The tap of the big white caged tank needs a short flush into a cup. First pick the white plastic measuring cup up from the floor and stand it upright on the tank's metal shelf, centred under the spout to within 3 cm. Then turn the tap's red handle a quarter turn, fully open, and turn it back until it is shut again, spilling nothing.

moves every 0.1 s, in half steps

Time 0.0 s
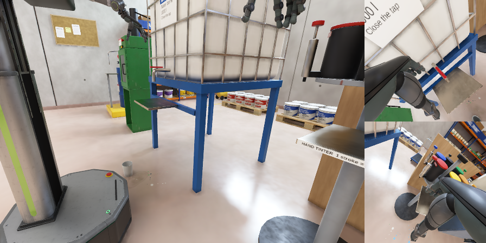C519 R559470380500600500592500539114t518487647i525624648m505625649r485625645l467623622e470450325 L409453594500600500408500461114t518513647i525376648m505376649r485375645l467377622e303372592

R498498499 L494496498
L491508499497500498500
L487526501492498497500
L478556504483498493500
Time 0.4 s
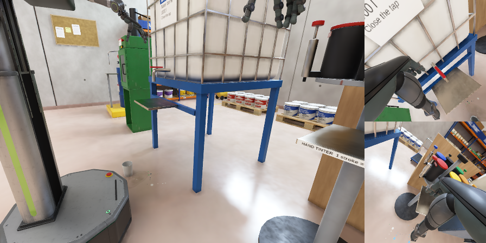C519 R559470380500600500592500539114t518487647i525624648m505625649r485625645l467623622e471450326 L408456594501600497408500461114t518513647i525376648m505376649r485375645l467377622e302373592

L467586506475496490500
L454608507469494488500
L449618504467492484500
R497498498 L444620500468490483500
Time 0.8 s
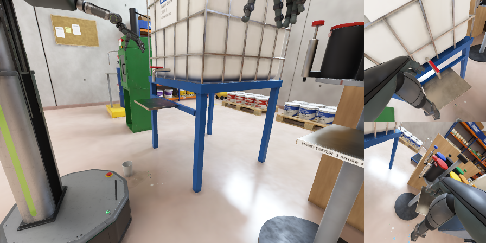C519 R559469380500600500592500539114t518487647i525624648m505625649r485625645l467623622e471450325 L402474594509597479409499458114t518513647i525376648m505376649r485375645l467377622e293391590

L442620496471486482500
L440620492472484481500
L439620487474482482500
L438618484476482481500
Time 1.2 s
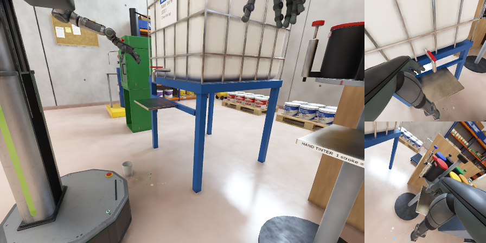C519 R559470380500600500592500539114t518487647i525624648m505625649r485625645l467623622e470450325 L392495592522591464414501450114t518513647i525376648m505375649r485375645l467377622e282413580

L436618480478480482500
L435616477479478481500
L435618475481476482500
L436616470483474483500
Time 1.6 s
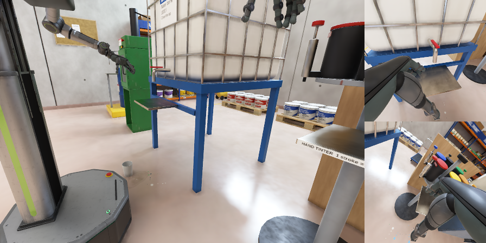C519 R559470380500600500592500539114t518487647i525624648m505625649r485625645l467623622e471450325 L383514588537583457421503439114t518513647i525376648m505375649r485375645l467377622e274433565

L435616467481472485500
L436614466483472486500
L436616463483470486500
L438614460485470487500
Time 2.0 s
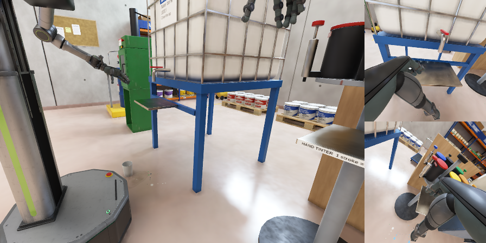C519 R559470380500600500592500539114t518487647i525624648m505625649r485625645l467623622e471450326 L373534583551574456433502426114t518513647i525376648m505375649r485375645l467377622e270449547

L439612458486468488500
L447598461490472490500
L457578468493478493500
L473550479495486497500
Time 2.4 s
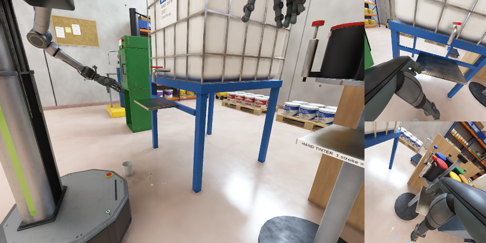C519 R559470380500600500592500539114t518487647i525624648m505625649r485625645l467623622e471450326 L365550577562568460445501416114t518513647i525376648m505375649r485375645l467377622e271461532

L485524490497492498500
L495508497
hold
hold
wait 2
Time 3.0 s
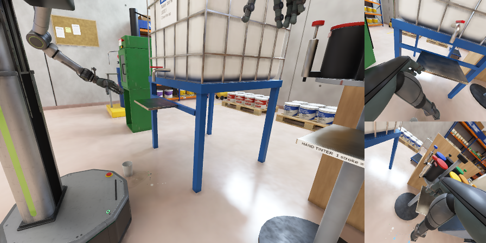C519 R559470380500600500592500539114t518487647i525624648m505625649r485625645l467623622e471450326 L364552576563567461447500415114t518513647i525376648m505375649r485375645l467377622e272463530

hold
L498498499
L496496499
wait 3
L500500500
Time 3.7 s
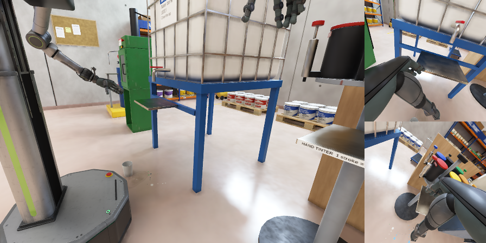C519 R559470380500600500592500539114t518487647i525624648m505625649r485625645l467623622e471450326 L363552576563567461447500415114t518513647i525376648m505375649r485375645l467377622e271463530

R498504499 L500504500
R498512499e501514503 L500512500e502514501
R498524499e502526501 L498524499e500526500
R498534499e502538501 L498536499e497538501
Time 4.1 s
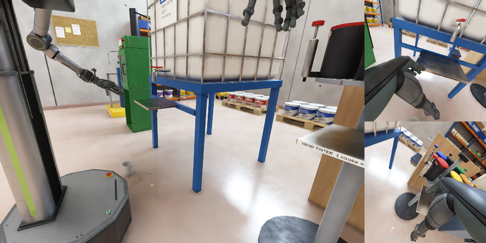C519 R559473380500600500592500539114t518487647i525624648m505625649r485625645l467623622e470452326 L364554576563567461447500415114t518513647i525376648m505375649r485375645l467377622e272465530

R498542499e502546501 L498544499e499546502
R498552499e501554503 L498554499e503554499
R498562499e498560503 L498562499e507560500
R498564499e498560503 L498564499e507562500
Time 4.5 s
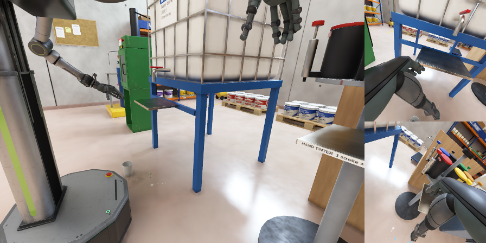C519 R559482380500600500592500539114t518487647i525624648m505625649r485625645l467623622e470461326 L364564576563567461447500415114t518513647i525376648m505375649r485375645l467377622e272473530

R497560501e498560503 L498560499e506560499
R497554501e501556503 L498556499e503556499
R497550501e502554501 L498550499e499552502
R498550499e502554501 L498550499e499552502
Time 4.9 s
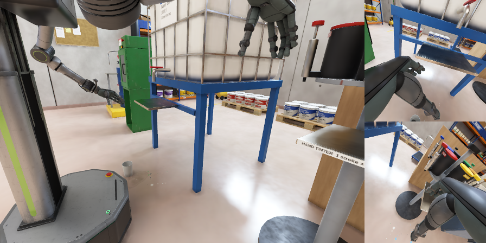C519 R559492380500600500592500539114t518487647i525624648m505625649r485625645l467623622e470470326 L364574576563567461447500415114t518513647i525376648m505375649r485375645l467377622e273483529

R498552499e502554501 L498552499e499554502
R498554499e502556501 L498554499e502556501
R498552499e502554501 L500552500e502554501
R498552499e501554503 L500554500e502554501
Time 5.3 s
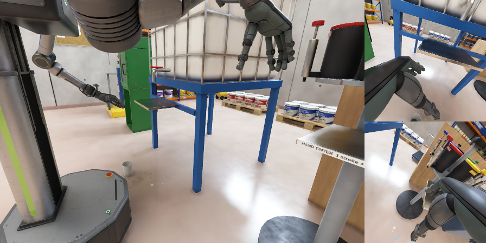C519 R559501380500600500592500539114t518487647i525624648m505625649r485625645l467623622e470480326 L364583576563567461447500415114t518513647i525376648m505375649r485375645l467377622e273492529

R498550499e502552501 L498552499e502552501
R498548499e502552501 L498550499e500552500
R498550499e502552501 L498550499e499552502
R498552499e502554501 L498552499e502554501
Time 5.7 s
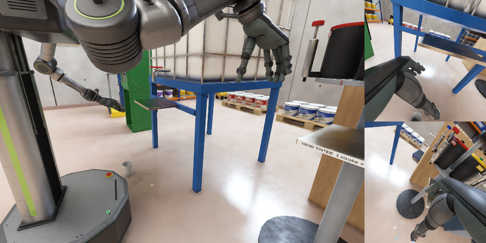C519 R559510380500600500592500539114t518487647i525624648m505625649r485625645l467623622e470488326 L364592576563567461447500415114t518513647i525376648m505375649r485375645l467377622e273501529

R498550499e502554501 L497552501e499552502
R498552499e501556503 L500554500e502554501
R497552501e502554501 L500552500e502554501
R497550501e501554503 L500552500e502552501
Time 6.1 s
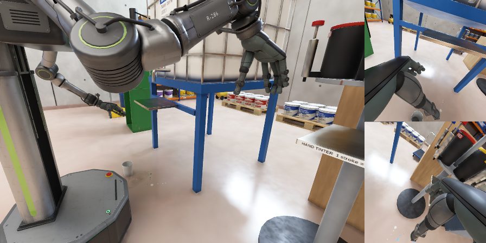C519 R559519380500600500592500539114t518487647i525624648m505625649r485625645l467623622e470498326 L364601576563567461447500415114t518513647i525376648m505375649r485375645l467377622e273511529

R498550499e499554502 L498552499e500552500
R498550499e502552501 L498550499e499552502
R498550499e502554501 L498552499e499552502
R498550499e502554501 L498550499e499552502
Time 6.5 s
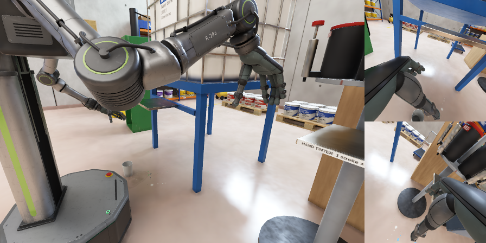C519 R559528380500600500592500539114t518487647i525624648m505625649r485625645l467623622e470507326 L364610576563567461447500415114t518513647i525376648m505375649r485375645l467377622e273520529

R498550499e502552501 L498550499e499552502
R498544499e502550501 L498544499e496548502
R498536499e504544501 L499538502e493542503
R498524499e504532501 L499526502e495532504
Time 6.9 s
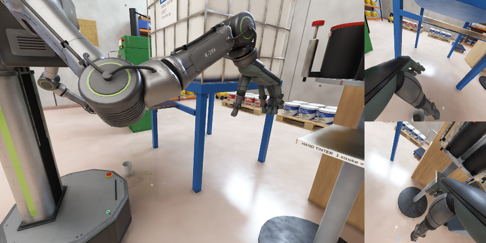C519 R559536380500600500592500539114t518487647i525624648m505625649r485625645l467623622e470515326 L364618576563567461447500415114t518513647i525376648m505375649r485375645l467377622e272528529

R498514499 L500516500
L498506499
hold
hold
L500500500
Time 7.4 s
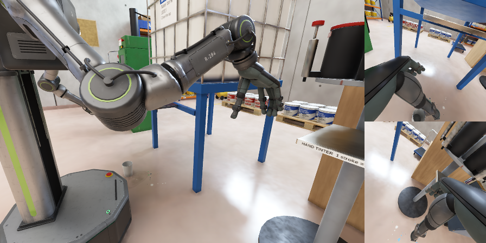C519 R559537380500600500592500539114t518487647i525624648m505625649r485625645l467623622e471517326 L363619576563567461447500415114t518513647i525376648m505375649r485375645l467377622e272530530

hold
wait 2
R498504499e502508501 L498506499e499506502
R498514499e502516501 L498514499e499516502
R498524499e502528501 L500526500e499526502
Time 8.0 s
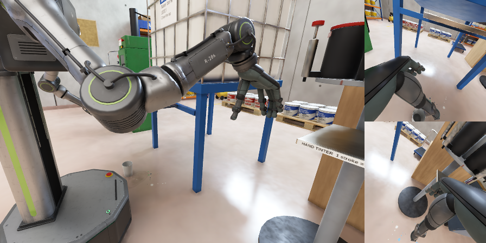C519 R559539380500600500592500539114t518487647i525624648m505625649r485625645l467623622e471518326 L363621576563567461447500415114t518513647i525376648m505375649r485375645l467377622e272531530

R500534500e501538503 L500534500e501536503
R500544500e501546503 L500546500e502546501
R498556499e498554503 L498556499e504554501
R498564499e495560504 L498564499e508562498
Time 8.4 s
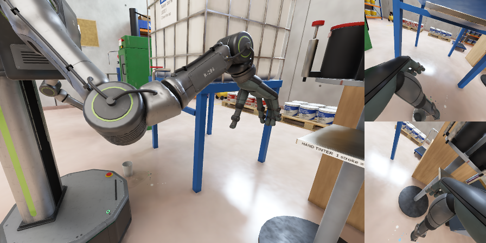C519 R559547380500600500592500539114t518487647i525624648m505625649r485625645l467623622e471526326 L364629576563567461447500415114t518513647i525376648m505375649r485375645l467377622e272538530

R498562499e496560502 L498560499e506558499
R497554501e499556502 L500556500e503556499
R497552501e499556502 L500554500e502554501
R497550501e502554501 L500552500e499552502
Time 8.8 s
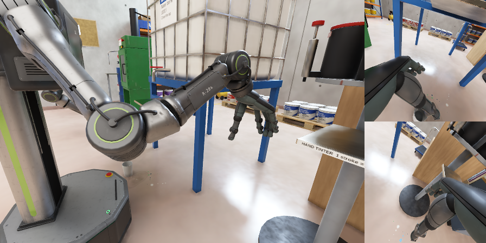C519 R559557380500600500592500539114t518487647i525624648m505625649r485625645l467623622e470535326 L364639576563567461447500415114t518513647i525376648m505375649r485375645l467377622e273548529

R498556499e499556502 L498556499e502556501
R498552499e502554501 L498552499e500554500
R498554499e501554503 L498554499e500554500
R500550500e502552501 L498550499e499552502
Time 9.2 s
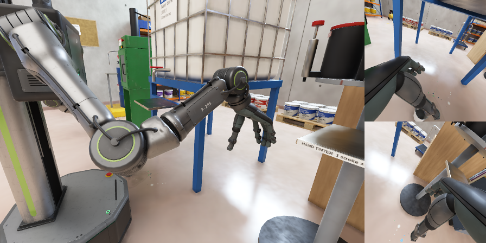C519 R558566380500600500592500539114t518487647i525624648m505625649r485625645l467623622e470545326 L364648576563567461447500415114t518513647i525376648m505375649r485375645l467377622e273558529

R500548500e502552501 L497550501e499550502
R500550500e502552501 L500552500e500552500
R498550499e500552500 L500550500e499552502
R498552499e500554500 L500552500e502554501
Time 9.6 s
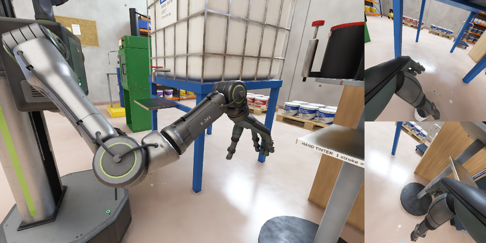C519 R559575380500600500592500539114t518487647i525624648m505625649r485625645l467623622e470554326 L364657576563567461447500415114t518513647i525376648m505375649r485375645l467377622e273567529

R498550499e500552500 L498550499e499552502
R498550499e500554500 L498552499e500552500
R498550499e502554501 L500552500e500552500
R498550499e502554501 L500552500e499554502
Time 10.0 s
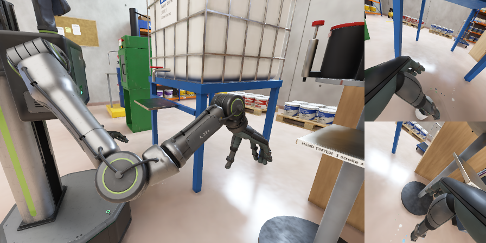C519 R559584380500600500592500539114t518487647i525624648m505625649r485625645l467623622e470563326 L364666576563567461447500415114t518513647i525376648m505375649r485375645l467377622e273575529

R498552499e502556501 L500554500e499554502
R500556500e501558503 L500556500e502556501
R500556500e499556502 L498556499e502556501
R500554500e499556502 L500554500e502554501
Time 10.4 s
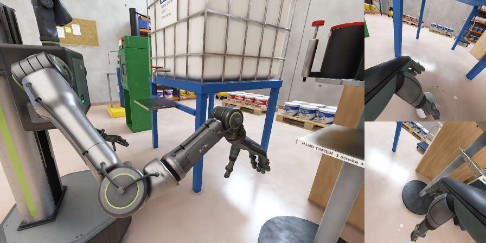C519 R559594380500600500592500539114t518487647i525624648m505625649r485625645l467623622e470572326 L364676576563567461447500415114t518513647i525376648m505375649r485375645l467377622e273585529

R497552501e500554500 L500552500e500552500
R497550501e500554500 L500550500e499552502
R498544499e503550499 L498544499e494548501
R498536499e506544499 L497536501e491542503
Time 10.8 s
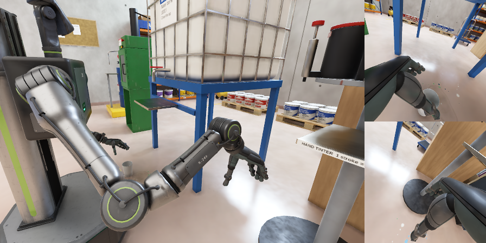C519 R558602380500600500592500539114t518487647i525624648m505625649r485625645l467623622e470581326 L364684576563567461447500415114t518513647i525376648m505375649r485375645l467377622e272594529

R500524500e506532499 L498526499e493530503
L500516500
R500504500 L500506500
hold
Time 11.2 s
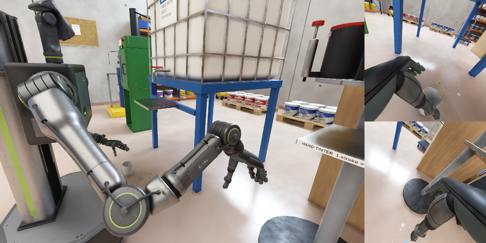C519 R559604380500600500592500539114t518487647i525624648m505625649r485625645l467623622e471585326 L363687576563567461447500415114t518513647i525376648m505375649r485375645l467377622e271598530

hold
L503518499
R498500499 L507542500
L516578494
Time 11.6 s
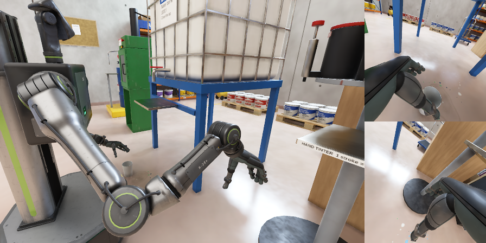C519 R559605380500600500592500539114t518487647i525624648m505625649r485625645l467623622e471585326 L364691576563567461447500415114t518513647i525376648m505375649r485375645l467377622e274600529

L525604488
L534614482
L539612478
L538596477
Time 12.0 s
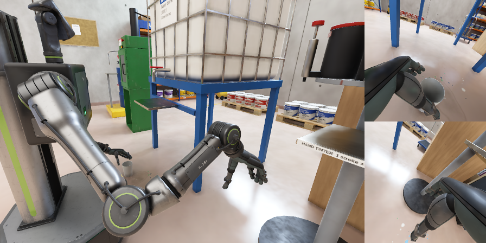C519 R559605380500600500592500539114t518487647i525624648m505625649r485625645l467623622e471585326 L370710573564566461447500415114t518513647i525376648m505375649r485375645l467377622e289612527

L535578478
L527560482501502503500
L522544486
L513526492
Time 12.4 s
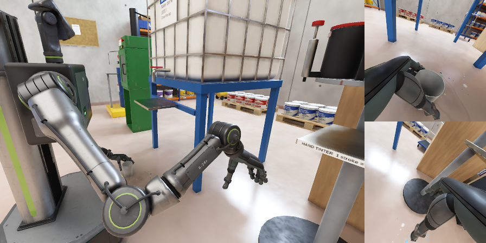C519 R559605380500600500592500539114t518487647i525624648m505625649r485625645l467623622e471585326 L375720570563567460447500415114t518513647i525376648m505375649r485375645l467377622e303618527

hold
hold
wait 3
Lt500499500i500502500m500502500r500502500l500501501
Lt500495501i500505501m500505500r500505500l500503502
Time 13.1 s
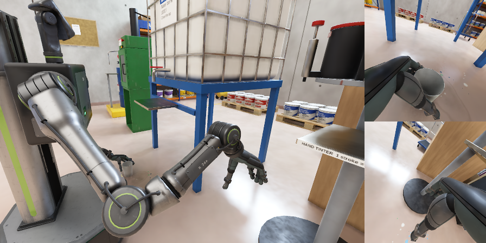C519 R559605380500600500592500539114t518487647i525624648m505625649r485625645l467623622e471585326 L375721570563567460447500415114t518512647i525377649m505376649r485375645l467377623e305619527

Li500506501m500505500r500505500
Lt500493500i500506500m500505500r500505500l500503501
Lt500494500i500505500m500505500r500505500l500504502
Lt500495500i500504500m500505500r500505500l500505502
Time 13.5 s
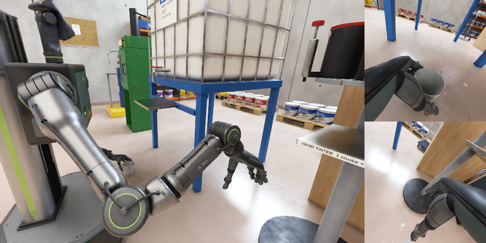C519 R559605380500600500592500539114t518487647i525624648m505625649r485625645l467623622e471585326 L375721570563567460447500415102t518504648i525385649m505383649r485382645l467384626e305619527

Lt500494500i500505500m500505500r500505500l500505502
Lt500494500m500505500r500505500l500505502
Lt500494500i500504500m500505500r500505500l500505502
Lt500494500i500504500m500505500r500505500l499505501
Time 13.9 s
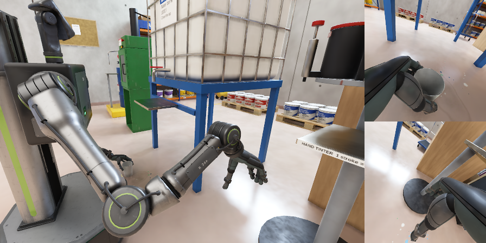C519 R559605380500600500592500539114t518487647i525624648m505625649r485625645l467623622e471585326 L375721570563567460447500415090t518497648i525390649m505389649r485389645l468393630e305619527

Lt500495500i500504500m500505500r500505500
Lt500495500i500504500m500505500r500505500l500503500
Lt500495500i500504500m500505500r500505500l500503499
Lt500495500i500505500m500505500r500505500l500503500
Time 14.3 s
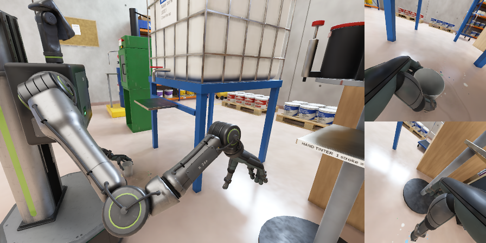C519 R559605380500600500592500539114t518487647i525624648m505625649r485625645l467623622e471585326 L375721570563567460447500415080t518492648i525395649m505395649r485395645l467399630e305619527

Lt500498500i500501500m499500500r500505500l500498500
Lt500494500i500502500m500501500
L500498500t500491500i500503500
L500488500
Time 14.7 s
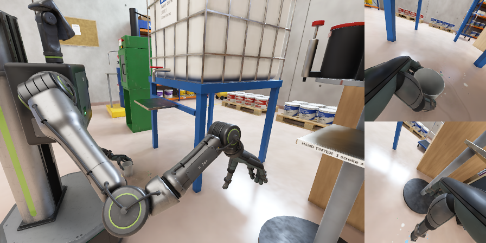C519 R559605380500600500592500539114t518487647i525624648m505625649r485625645l467623622e471585326 L375721570563567460447500415078t518491648i525395649m505395649r485400645l467397630e305619527

L500474500t500491500i500505500m500504500r500501500l500502500
L506450502
L515428506r500501500
L534410514
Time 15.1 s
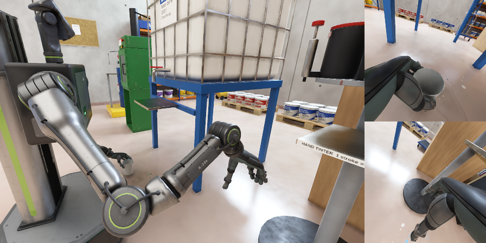C519 R559605380500600500592500539114t518487647i525624648m505625649r485625645l467623622e471585326 L376714570563567460447500415077t518490648i525396649m505395649r485401645l467399630e297616526

L545404519
L545418519
L533440516
L520466509
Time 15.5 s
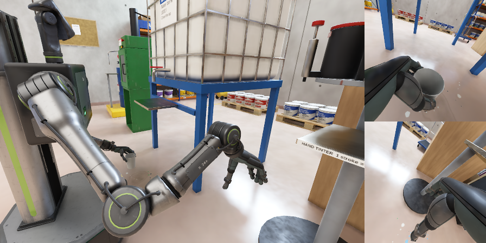C519 R559605380500600500592500539114t518487647i525624648m505625649r485625645l467623622e471585326 L383700573562567460447500415077t518490648i525396649m505395649r485401645l467399630e289612527

hold
hold
hold
hold
hold
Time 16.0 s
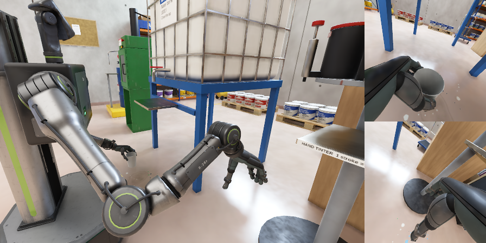C519 R559605380500600500592500539114t518487647i525624648m505625649r485625645l467623622e471585326 L384698573563567460447500415077t518490648i525396649m505395649r485401645l467399630e289611528

hold
hold
L503500499
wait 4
R498494499 L497494501
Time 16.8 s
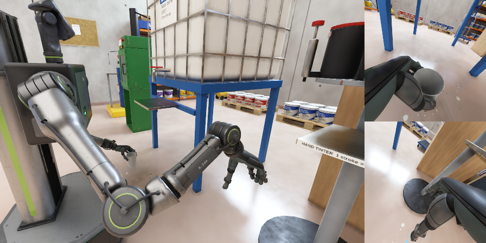C519 R559605380500600500592500539114t518487647i525624648m505625649r485625645l467623622e471585326 L384698573563567460447500415077t518490648i525396649m505395649r485401645l467399630e289612528

R498488499e502492501 L497488501e498492499
R500480500e502484501 L497482501e498482499
R500472500e501474503 L500474500e503474499
R500464500e501466503 L500466500e503466499
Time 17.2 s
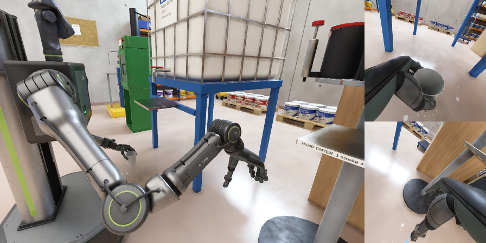C519 R559602380500600500592500539114t518487647i525624648m505625649r485625645l467623622e471583326 L384696574563567460447500415077t518490648i525396649m505395649r485401645l467399630e289609528

R498456499e499458502 L500458500e503458499
R498448499e499452502 L500450500e500452500
R498442499e502448501 L500442500e497446501
R498436499e504444501 L500434500e493444500
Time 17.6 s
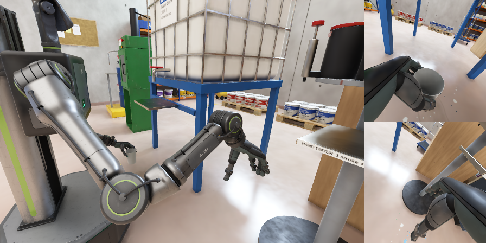C519 R559594380500600500592500539114t518487647i525624648m505625649r485625645l467623622e471575326 L384688573563567460447500415077t518490648i525396649m505395649r485401645l467399630e289601528

R500436500e504444501 L500436500e493444500
R498442499e502446501 L498444499e497446501
R497444501e501448503 L500446500e500448500
R497446501e501448503 L500446500e501448498
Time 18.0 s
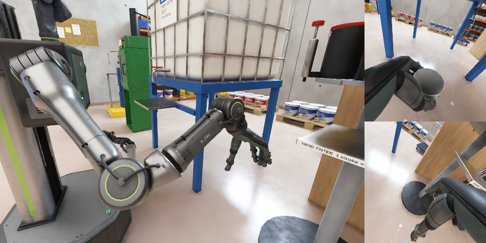C519 R559584380500600500592500539114t518487647i525624648m505625649r485625645l467623622e471565325 L384678574563567460447500415077t518490648i525396649m505395649r485401645l467399630e288592528

R498444499e501448503 L500444500e500448500
R500448500e501450503 L500448500e503450499
R500446500e501450503 L500448500e501450498
R500448500e501450503 L500450500e503450499
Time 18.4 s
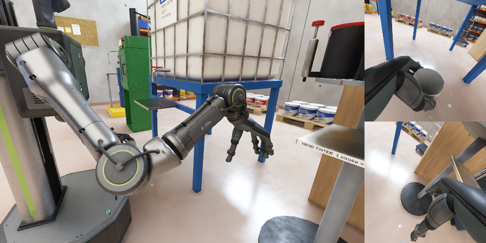C519 R559575380500600500592500539114t518487647i525624648m505625649r485625645l467623622e471557326 L384669574563567460447500415077t518490648i525396649m505395649r485401645l467399630e288583528

R498446499e502448501 L500446500e500448500
R498446499e500448500 L498446499e501448498
R498448499e499448502 L498448499e501448498
R498444499e501448503 L498446499e501448498
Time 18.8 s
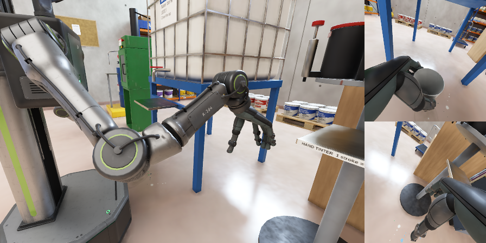C519 R559566380500600500592500539114t518487647i525624648m505625649r485625645l467623622e471548325 L384660574563567460447500415077t518490648i525396649m505395649r485401645l467399630e288574528

R497446501e501448503 L500446500e501448498
R497446501e501448503 L500446500e502448501
R498446499e501448503 L500448500e503448499
R498444499e502446501 L500446500e500448500
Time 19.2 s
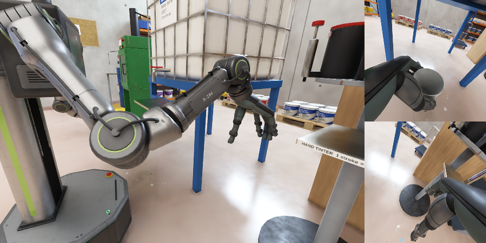C519 R559558380500600500592500539114t518487647i525624648m505625649r485625645l467623622e471539325 L384651574563567460447500415077t518490648i525396649m505395649r485401645l467399630e288565528

R498444499e502448501 L500444500e500448500
R498444499e501448503 L500446500e500448500
R498446499e501450503 L498448499e501448498
R500448500e501450503 L498448499e503450499
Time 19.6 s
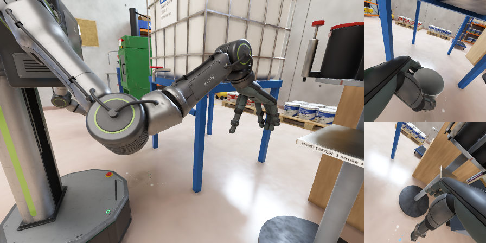C519 R559548380500600500592500539114t518487647i525624648m505625649r485625645l467623622e471530325 L384642574563567460447500415077t518490648i525396649m505395649r485401645l467399630e288556528

R500450500e501450503 L498448499e503450499
R497446501e501448503 L500446500e500448500
R497446501e501448503 L500448500e502448501
R498444499e502448501 L500446500e500448500
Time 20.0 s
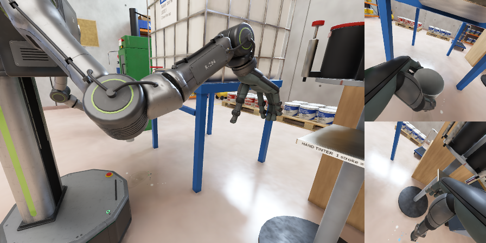C519 R559540380500600500592500539114t518487647i525624648m505625649r485625645l467623622e471521325 L384633573563567460447500415077t518490648i525396649m505395649r485401645l467399630e288547528

R498446499e501450503 L500448500e500450500
R498450499e501452503 L498450499e501450498
R498448499e501450503 L497450501e503450499
R498446499e501448503 L497446501e500448500
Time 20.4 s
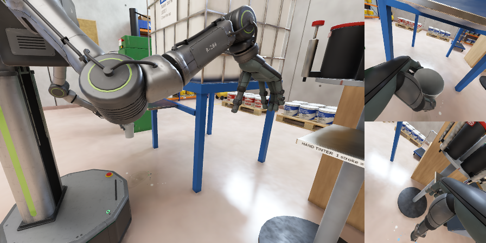C519 R559531380500600500592500539114t518487647i525624648m505625649r485625645l467623622e471512325 L384625573563567460447500415077t518490648i525396649m505395649r485401645l467399630e288539528

R498444499e501448503 L500446500e500448500
R498446499e501450503 L500446500e500450500
R497450501e501452503 L500450500e503452499
R497450501e501452503 L500450500e503452499
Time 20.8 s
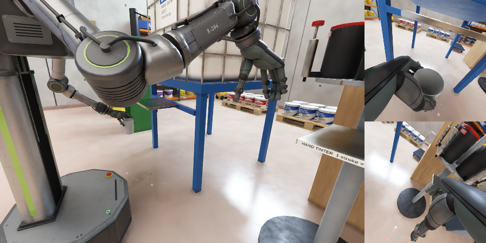C519 R559522380500600500592500539114t518487647i525624648m505625649r485625645l467623622e471504325 L384616573563567460447500415077t518490648i525396649m505395649r485401645l467399630e288530528

R497448501e501450503 L498450499e503450499
R498446499e501448503 L498446499e501448498
R498444499e501446503 L498446499e500446500
R498446499e501448503 L498448499e503448499
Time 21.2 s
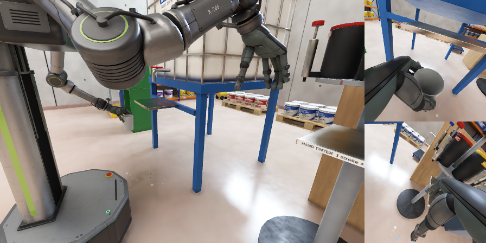C519 R559514380500600500592500539114t518487647i525624648m505625649r485625645l467623622e471495325 L384607573563567460447500415077t518490648i525396649m505395649r485401645l467399630e288521528

R498452499e498452503 L500452500e507450500
R498460499e497456505 L500460500e510454500
R498468499e498466503 L499468502t501492500e507464500
R498476499e499476504 L497478501e504476501
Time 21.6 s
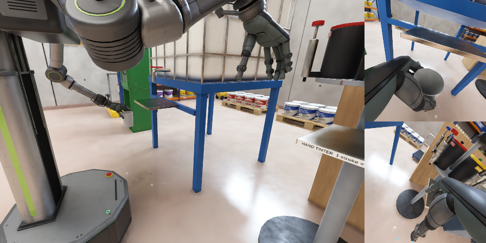C519 R559507380500600500592500539114t518487647i525624648m505625649r485625645l467623622e471487326 L385600573563567460447500415077t518490648i525396649m505395649r485401645l467399630e289513528

R497484501 L497486501e500486500
hold
hold
hold
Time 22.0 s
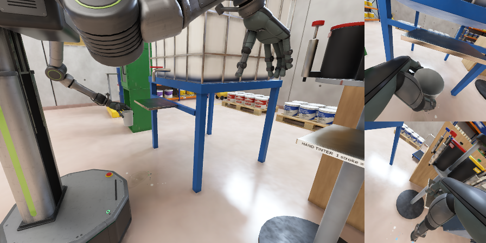C519 R558505380500600500592500539114t518487647i525624648m505625649r485625645l467623622e471485326 L384599573563567460447500415077t518490648i525396649m505396649r485401645l467399630e289512528

L493476503500504500500
L489452505500510500500
R498496499 L485414511500520500500
L485386514501528498500
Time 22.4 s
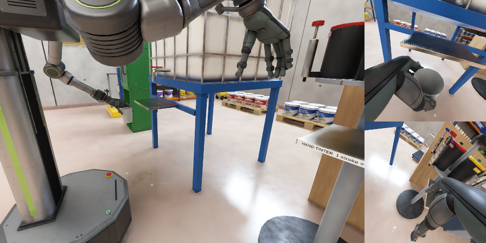C519 R558505380500600500592500539114t518487647i525624648m505625649r485625645l467623622e471485326 L383590575560567456441500419077t518490648i525396649m505396649r485401645l467399630e285508531

L490366518498532499500
L500360517498534499500
L518362522498534499500
L539366527500534500500
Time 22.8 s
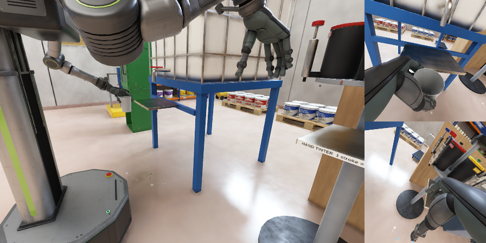C519 R558505380500600500592500539114t518487647i525624648m505625649r485625645l467623622e471485326 L383567578550567446426500432077t518490648i525396649m505396649r485401645l467399630e277493545

L562376538498534499500
L580388543498532499500
L597410550498530499500
L610430552500528500500
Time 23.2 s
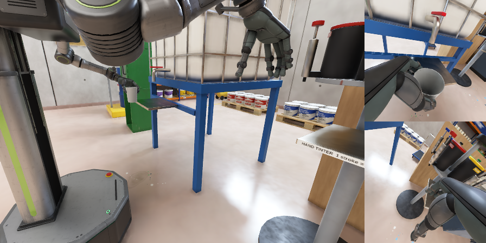C519 R559505380500600500592500539114t518487647i525624648m505625649r485625645l467623622e471485326 L396549585539567437415499447077t518490648i525396649m505396649r485401645l467399630e284484562

L622454552500526500500
L631474549501522498500
L634492542501518498500
L635504533501514498500
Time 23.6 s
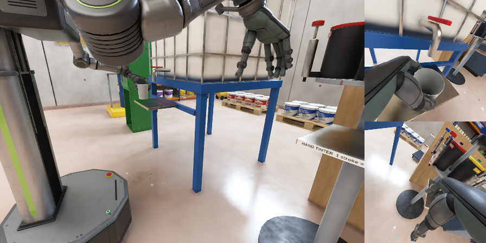C519 R559505380500600500592500539114t518487647i525624648m505625649r485625645l467623622e471485326 L418545593531566432409500459077t518490648i525396649m505396649r485401645l467399630e308491571

L623512519
L606518508502504501500
L578524500502502501500
L553528498
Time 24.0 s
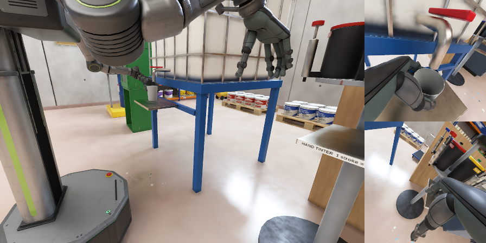C519 R559505380500600500592500539114t518487647i525624648m505625649r485625645l467623622e470485325 L436549594528566431407499462077t519490648i525396649m505396649r485401645l467399630e330497572

L528528498
L513524499
L504516501
hold
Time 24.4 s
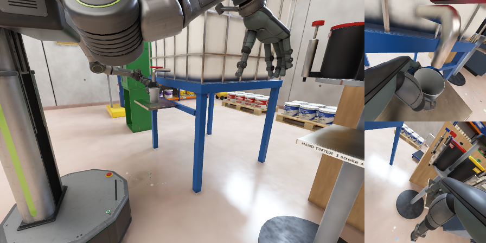C519 R558505380500600500592500539114t518487647i525624648m505625649r485625645l467623622e470485325 L439553594528567431407500462077t519490648i525396649m505396649r485401645l467399630e336500570

hold
Lt499492500i499505500m501503499
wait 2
Lt499496500i500502500m500501500
Lt500499500i501500500m499500500
Lt500501500i500499500m500499500r500499500l500499500
Li500499500
Lt500501500i500499500m500499500r500498500l500498500
Li500499500m500498500r500498500l500498500
Lt499505500i500495500m500495501r500494500l500495499
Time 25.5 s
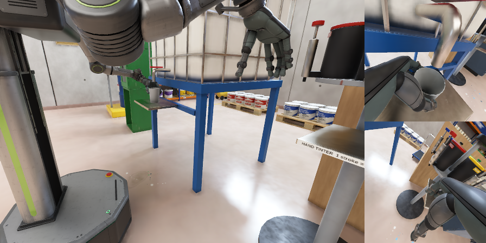C519 R559505380500600500592500539114t518487647i525624648m505625649r485625645l467623622e471485325 L439553594528567431407500462081t519493648i525394649m506393649r485399645l467396630e336500570

Lt499509500i500493500m499492500r500488500l500490497
Lt499510500i500492500m499491500r500487500l500489496
Lm499495500
Lm500499500
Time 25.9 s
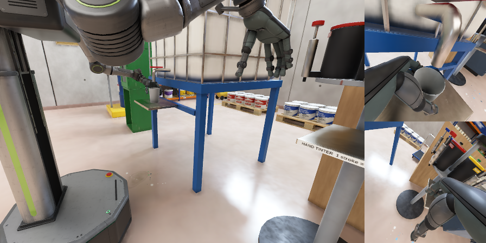C519 R559505380500600500592500539114t518487647i525624648m505625649r485625645l467623622e470485325 L439553594528567431407500462101t518503648i525385649m505384649r485385645l467385626e336500570

hold
L497492505
L493482514
L489470526
L481458538
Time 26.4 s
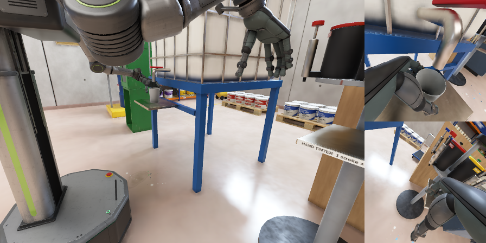C519 R559505380500600500592500539114t518487647i525624648m505625649r485625645l467623622e470485325 L438551596528567431408500462101t518504648i525385649m505385649r485385645l467384626e336498572

L470444543503504499500
L459432542507508497500
L456430535509512497500
L461440524511514498500
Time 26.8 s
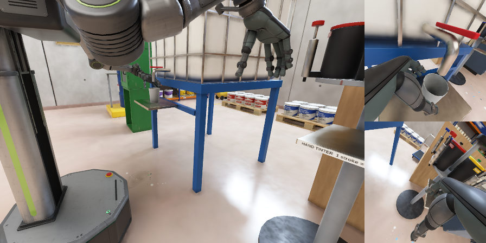C519 R559505380500600500592500539114t518487647i525624648m505625649r485625645l467623622e470485325 L432541604526569432406502465101t518504648i525385649m505385649r485385645l467384626e331491577

L475458515508512498500
hold
L496490502501502498500
hold
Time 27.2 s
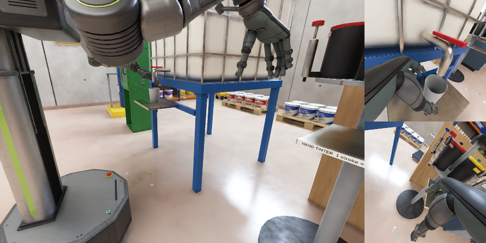C519 R559505380500600500592500539114t518487647i525624648m505625649r485625645l467623622e470485325 L429536606523571434405504470101t518504648i525385649m505385649r485385645l467384626e330488580

hold
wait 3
L498498496
hold
hold
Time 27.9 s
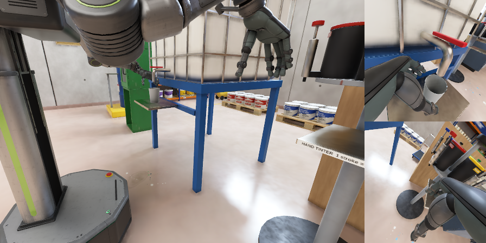C519 R559505380500600500592500539114t518487647i525624648m505625649r485625645l467623622e471485325 L429536606524571434405504470101t518504648i525385649m505385649r485385645l467384626e329488580

L498496499
hold
hold
L493482503506506499500t500496500i500504500m500504500r500504500l500498499
L484466509509512497500t500493500i500508500m500507500r500507500l500501501
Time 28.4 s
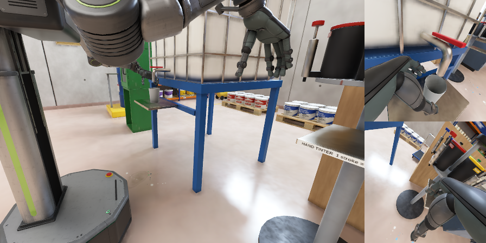C519 R559505380500600500592500539114t518487647i525624648m505625649r485625645l467623622e470485325 L428535606523572434404505472096t518501648i525387649m505387649r485387645l467383626e329487580

L477440516518522495500t500490500i500510500m500510500r500510500l500504502
L473422518523528494500t500490500i500511500m500511500r500510500l500505502
L475410519527534492500t500489500i500511500m500511500r500511500l501507503
L477410516527536492500t499489500i500511500m500511500r500511500l501508502
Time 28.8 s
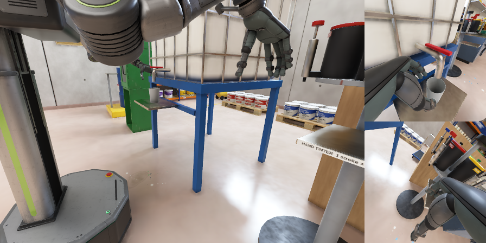C519 R558505380500600500592500539114t518487647i525624648m505625649r485625645l467623622e470485325 L424523610516580442401511489069t518488648i525402649m505401649r485400645l467390629e327479585

L482412512527536492500t499490500i500510500m500511500r500511500l500509502
L487416508527536492500t500491500i500505500m500505500r500505500l500510501
L493418503528536490500t500498500i500504500m500504500r500504500l500510500
L498422496528538490500t500498500l500509500
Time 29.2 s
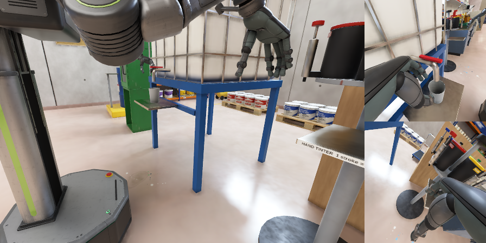C519 R559505380500600500592500539114t518487647i525624648m505625649r485625645l467623622e470485325 L422510612509588453402516512053t518480648i525410649m505409649r485409645l468405630e327470590

L504426491528538490500i500501500m500501500l500503500
L509430487527538492500t500494499i500503500m500501500l500502500
L513438482527536492500t500498500i500501500
L517444475527536492500t500497500i500502500m500501500
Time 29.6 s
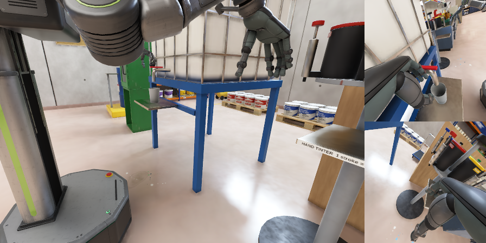C519 R559505380500600500592500539114t518487647i525624648m505625649r485625645l467623622e471485325 L423499610504594467408517536047t518476648i525412649m505411649r485410645l467408630e330463593

L520452470527538492500t500502500i500499500
L525460464526538491500t500501500
L528470459526538491500
L529478454526538491500
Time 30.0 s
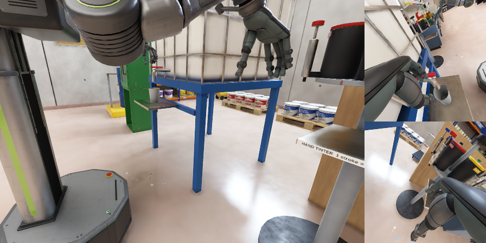C519 R559505380500600500592500539114t518487647i525624648m505625649r485625645l467623622e471485325 L428493605504598482420514558048t518477648i525411649m505411649r485410645l467408630e335462595

L530484453527538492500
L531488451527538492500
L532492449527538492500
L531494448526536494500
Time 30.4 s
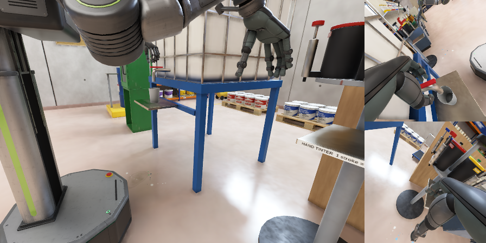C519 R559505380500600500592500539114t518487647i525624648m505625649r485625645l467623622e470485325 L434491598506600497435506576049t518477648i525411649m505411649r485410645l467408630e342465594

L525496457522530493500
L518498466516522494500
R498498499 L509498480
L502498489504506498500
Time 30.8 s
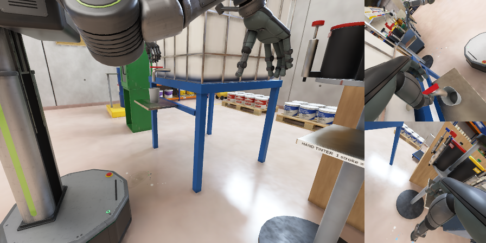C519 R559505380500600500592500539114t518487647i525624648m505625649r485625645l467623622e470485325 L437491593509599506445500584049t518477648i525411649m505411649r485410645l467408630e347468593

hold
L498498499
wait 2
L498512499499500502500t500497500i500503500m500503500r500503500l500503500
L498528496t500495500i500505500m500505500r500505500l500504500
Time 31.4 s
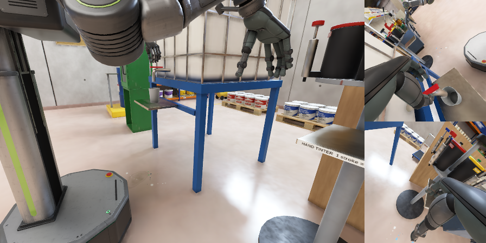C519 R559505380500600500592500539114t518487647i525624648m505625649r485625645l467623622e470485325 L437491593509599506446500584047t518477648i525412649m505412649r485410645l467408630e348468592

L498542496r500505500l500504500
L497544498t500496500i500505500m500504500r500505500l500504500
L498538499t500496500i500504500m500504500r500505500l500505500
L498530499i500504500m500504500r500505500l500505500
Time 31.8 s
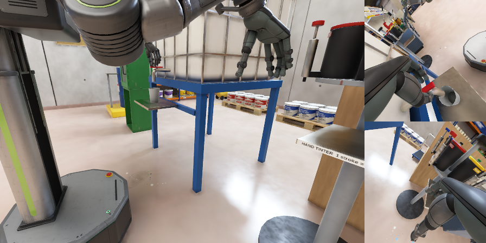C519 R559505380500600500592500539114t518487647i525624648m505625649r485625645l467623622e470485325 L437499593508600505446500584036t518471648i525418649m505418649r485417645l467414630e348473590

L498520499t500496500i500504500m500504500r500505500l500505500
L498512499t500496500i500504500m500504500r500505500l500505500
Lt500496500i500504500m500504500r500505500l500505500
Lt500496500i500505500m500504500r500505500l500505500
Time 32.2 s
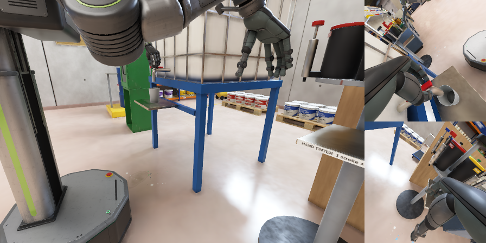C519 R559505380500600500592500539114t518487647i525624648m505625649r485625645l467623622e470485325 L437502593508600505446500584026t518467648i525423649m505423649r485424645l467421630e347474589

Lt500496500i500505500m500504500r500505500l500505500
L498498496t500496500i500505500m500504500r500505500l500506500
L502498489500490500500t500496500i500505500m500505500r500505500l500506500
L509498484500476500500t500496500i499500500m500505500r500499500l500506500
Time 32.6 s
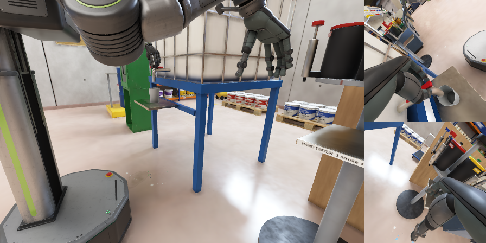C519 R559505380500600500592500539114t518487647i525624648m505625649r485625645l467623622e470485325 L437502592508600505445500583017t518463648i525429649m505428649r485429645l467428630e347475589

L515498479500464500500t499500500i500499500m500505500l500506500
L519498476500456500500t500497499i500501500m499500500r500501500l500503500
L523498474501452498500t501485496i500508498m500503498r500502499
L525498474501452498500t503472490i499514495m500505497r500504499
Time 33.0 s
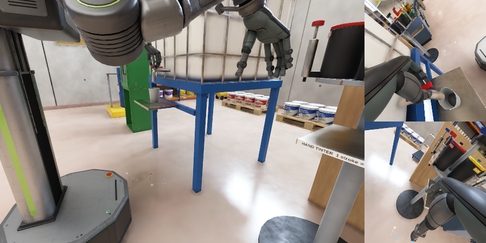C519 R559505380500600500592500539114t518487647i525624648m505625649r485625645l467623622e471485325 L440502589506600507427499568015t518463648i525431649m505430649r485429645l467433630e344477588

L529498476501452498500t504465486i499517493m501509496r500505498
L528498480499452497500t504467487
L527498482498452499500t503468487m501510496
L529498483500452500500
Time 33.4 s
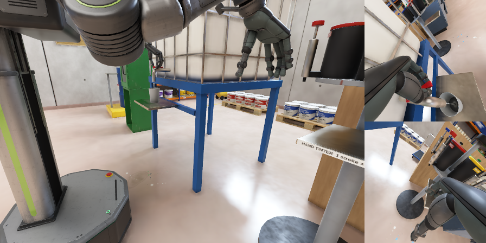C519 R559505380500600500592500539114t518487647i525624648m505625649r485625645l467623622e471485325 L445502585504600509411500545012t518460648i525431649m505430649r485429645l467433630e345481586

L532498486500452500500
L532498488501452498500
L533498491501452498500
L532498493503452499500
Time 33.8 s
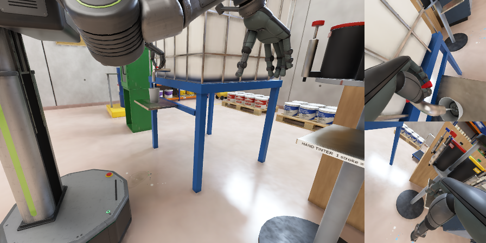C519 R559505380500600500592500539114t518487647i525624648m505625649r485625645l467623622e471485325 L451502583502600510402500518012t518460648i525431649m505430649r485429645l467433630e350486582

L532498496502450501500
L533498498500450500500
L533498501500450500500
L534498504500452500500
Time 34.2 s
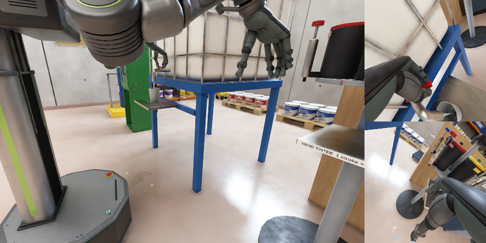C519 R559505380500600500592500539114t518487647i525624648m505625649r485625645l467623622e471485325 L457502583499600509401500489012t518460648i525431649m505430649r485429645l467433630e359492576

L533498506502452501500
L532498507502452501500
L532498510502452501500
L531498512502452501500
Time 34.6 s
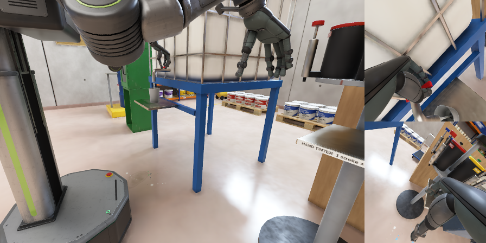C519 R559505380500600500592500539114t518487647i525624648m505625649r485625645l467623622e470485325 L462502585496600509408499462012t518460648i525431649m505430649r485429645l467433630e370496569

L525498513502458501500
L519498511502464501500
L513498506502478501500
hold
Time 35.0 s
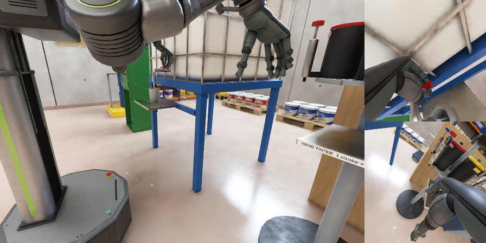C519 R559505380500600500592500539114t518487647i525624648m505625649r485625645l467623622e470485325 L466502587493599508418499442012t518461648i525431649m505430649r485429645l467433630e379498564

hold
L502498501
hold
hold
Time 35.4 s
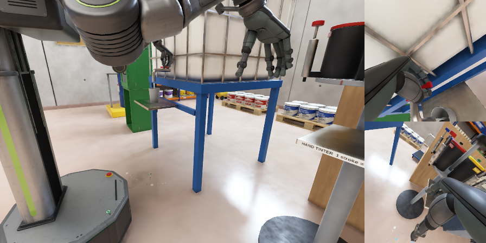C519 R559505380500600500592500539114t518487647i525624648m505625649r485625645l467623622e470485325 L466502587493599508419499441012t517461648i525432649m505430649r485429645l467433630e380498564

hold
L493498495501512498500
L487498491501524498500
L476498486500538500500
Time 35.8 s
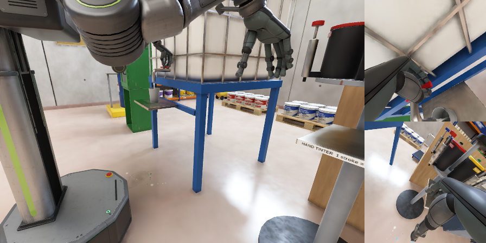C519 R559505380500600500592500539114t518487647i525624648m505625649r485625645l467623622e471485325 L466502586494599509416500446012t518460648i525431649m505430649r485429645l467433630e378498565

L468498483500546500500
L463498484497550501500
L461498485498550499500
L462498488498550499500
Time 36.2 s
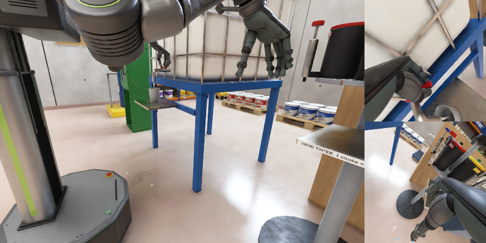C519 R559505380500600500592500539114t518487647i525624648m505625649r485625645l467623622e470485325 L461502584496599510404500471012t518460648i525431649m505430649r485429645l467433630e367496571

L462498491498550499500
L460498494497550501500
L461498497499550502500m500510494
L460498499500550500500
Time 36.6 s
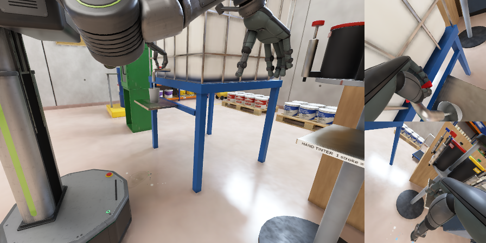C519 R559505380500600500592500539114t518487647i525624648m505625649r485625645l467623622e470485325 L455502583499599510400499500012t518460648i525431649m505430649r485430644l467433630e356490578

L460498502498550499500
L459498506498550499500
L461496507498550499500
L463498511500548500500
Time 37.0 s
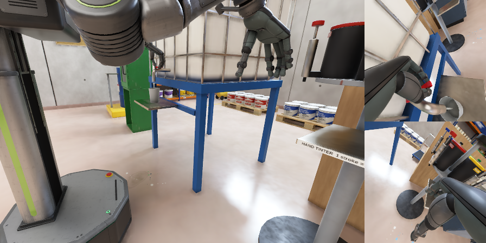C519 R559505380500600500592500539114t518487647i525624648m505625649r485625645l467623622e470485325 L448502584503599510405500530012t518460648i525431649m505430648r485430644l467433630e347484584

L464498514500548500500
L464496517500548500500
L466496518498550499500
L468496522498550499500
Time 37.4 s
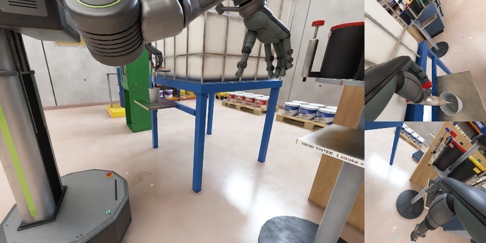C519 R559505380500600500592500539114t518487647i525624648m505625649r485625645l467623622e470485325 L443502586506599508417500556012t518460648i525431649m505430648r485430644l467433630e344479587

L470496523500550500500
L470498526500550500500
L473498525500548500500
L479496524500544500500
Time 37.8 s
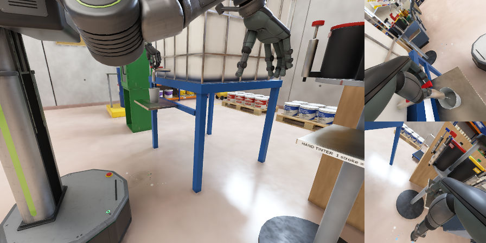C519 R559505380500600500592500539114t518487647i525624648m505625649r485625645l467623622e470485325 L439502591508599506437500578012t518460648i525430649m505430648r485430644l467433630e345475589

L482496522500536500500
L488496514500524500500
hold
Lt502472488i499521492m500512495r501505498
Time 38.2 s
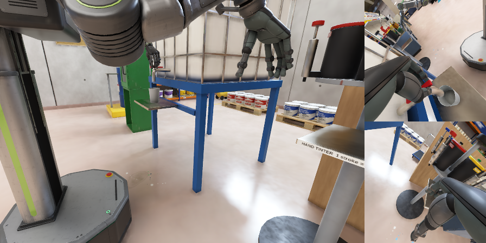C519 R559505380500600500592500539114t518487647i525624648m505625649r485625645l467623622e470485325 L437502593509599504452501588012t519458647i525428649m505429649r485430644l467433630e349474589

hold
hold
L497494501t500486495i499511496m501506497r500502499
L499488497499500502500t500501500i499500500m501500500r499500500
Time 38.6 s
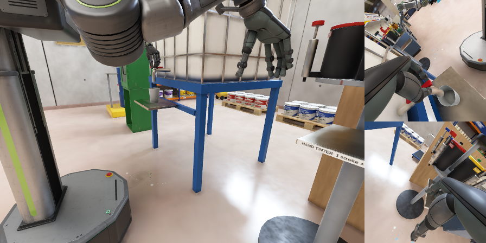C519 R559505380500600500592500539114t518487647i525624648m505625649r485625645l467623622e470485325 L437502593509600504452501588012t519458647i525428650m504429649r485430644l467433630e349474589

L499478497i500499500r500499500l500499500
L497462498m500499500
L493442495501498498500t500500499i500500499r500499500l500498500
L487428491t500501500i500500499m500499499r500498500l500498500
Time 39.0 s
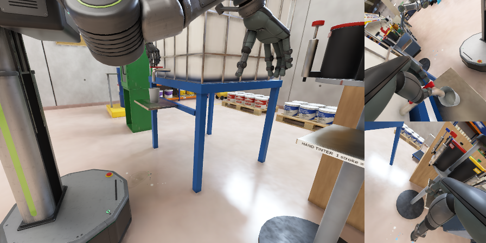C519 R559505380500600500592500539114t518487647i525624648m505625649r485625645l467623622e471485325 L437497593509600503452501588015t519460647i525426649m505427649r485429644l467432630e350472591

L470418480500494500500t499506501i500496500m500495500r500494500l500493500
R498498499 L452412467502494501500t499509501i500493500m500492500r500491500l499488500
L430418454502492501500t499511500i500491500m500490500r500489500l500486500
L418428446500492500500t499511500i500490500m500489500r500489500l501488500
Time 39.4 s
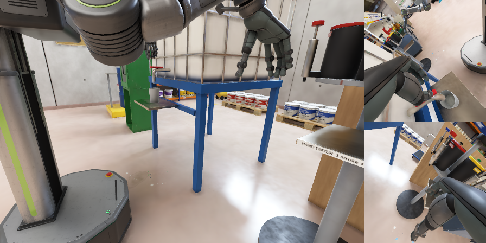C519 R559505380500600500592500539114t518487647i525624648m505625649r485625645l467623622e470485325 L430483588509600505449500586031t518468648i525420649m505419649r485419645l466420630e341461595

L425448450500492500500t500511500i500489500m500489500r500489500l501486500
R498498499 L442464460t500511500i500489500m500489500r500489500l501487500
L465482476t500511500i500489500m500489500r500489500l500488500
Lt500510500i500491500m500491500r500491500l501493500
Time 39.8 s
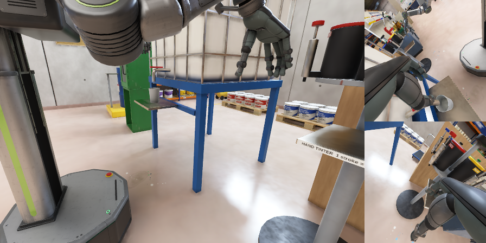C519 R558505380500600500592500539114t518487647i525624648m505625649r485625645l467623622e471485325 L420476581509599506447500584059t518482648i525406649m505405649r485405645l467403630e326447598

Li500495500m500496500l500495499
R498498499 Lt500503500
L497498498
Ll500499500
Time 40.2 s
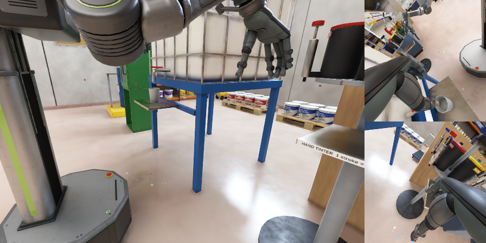C519 R559505380500600500592500539114t518487647i525624648m505625649r485625645l467623622e471485325 L419476581508600505446500584070t518488648i525401649m505401649r485400645l467398630e325446598

hold
hold
L498498499
hold
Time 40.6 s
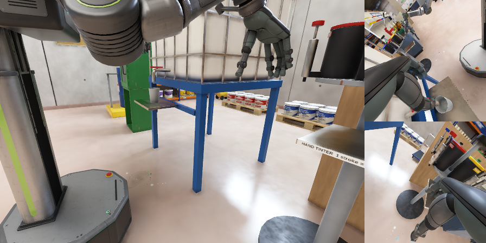C519 R559505380500600500592500539114t518487647i525624648m505625649r485625645l467623622e471485325 L419476581508600505446500584070t518488648i525401649m505401649r485400645l467397630e325446598

hold
hold
hold
hold
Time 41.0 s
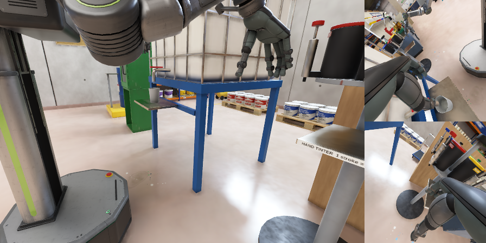C519 R559505380500600500592500539114t518487647i525624648m505625649r485625645l467623622e471485325 L419476581508600505447500584070t518488648i525401649m505401649r485400645l467397630e325446598

hold
hold
hold
hold
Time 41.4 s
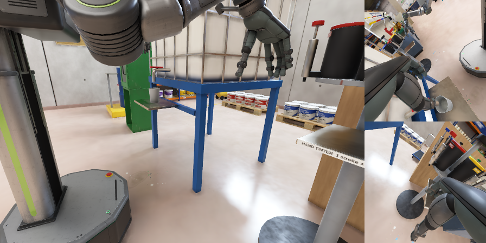C519 R559505380500600500592500539114t518487647i525624648m505625649r485625645l467623622e471485325 L419476581508600505447500584070t518488648i525401649m505401649r485400645l467397630e325446598

done
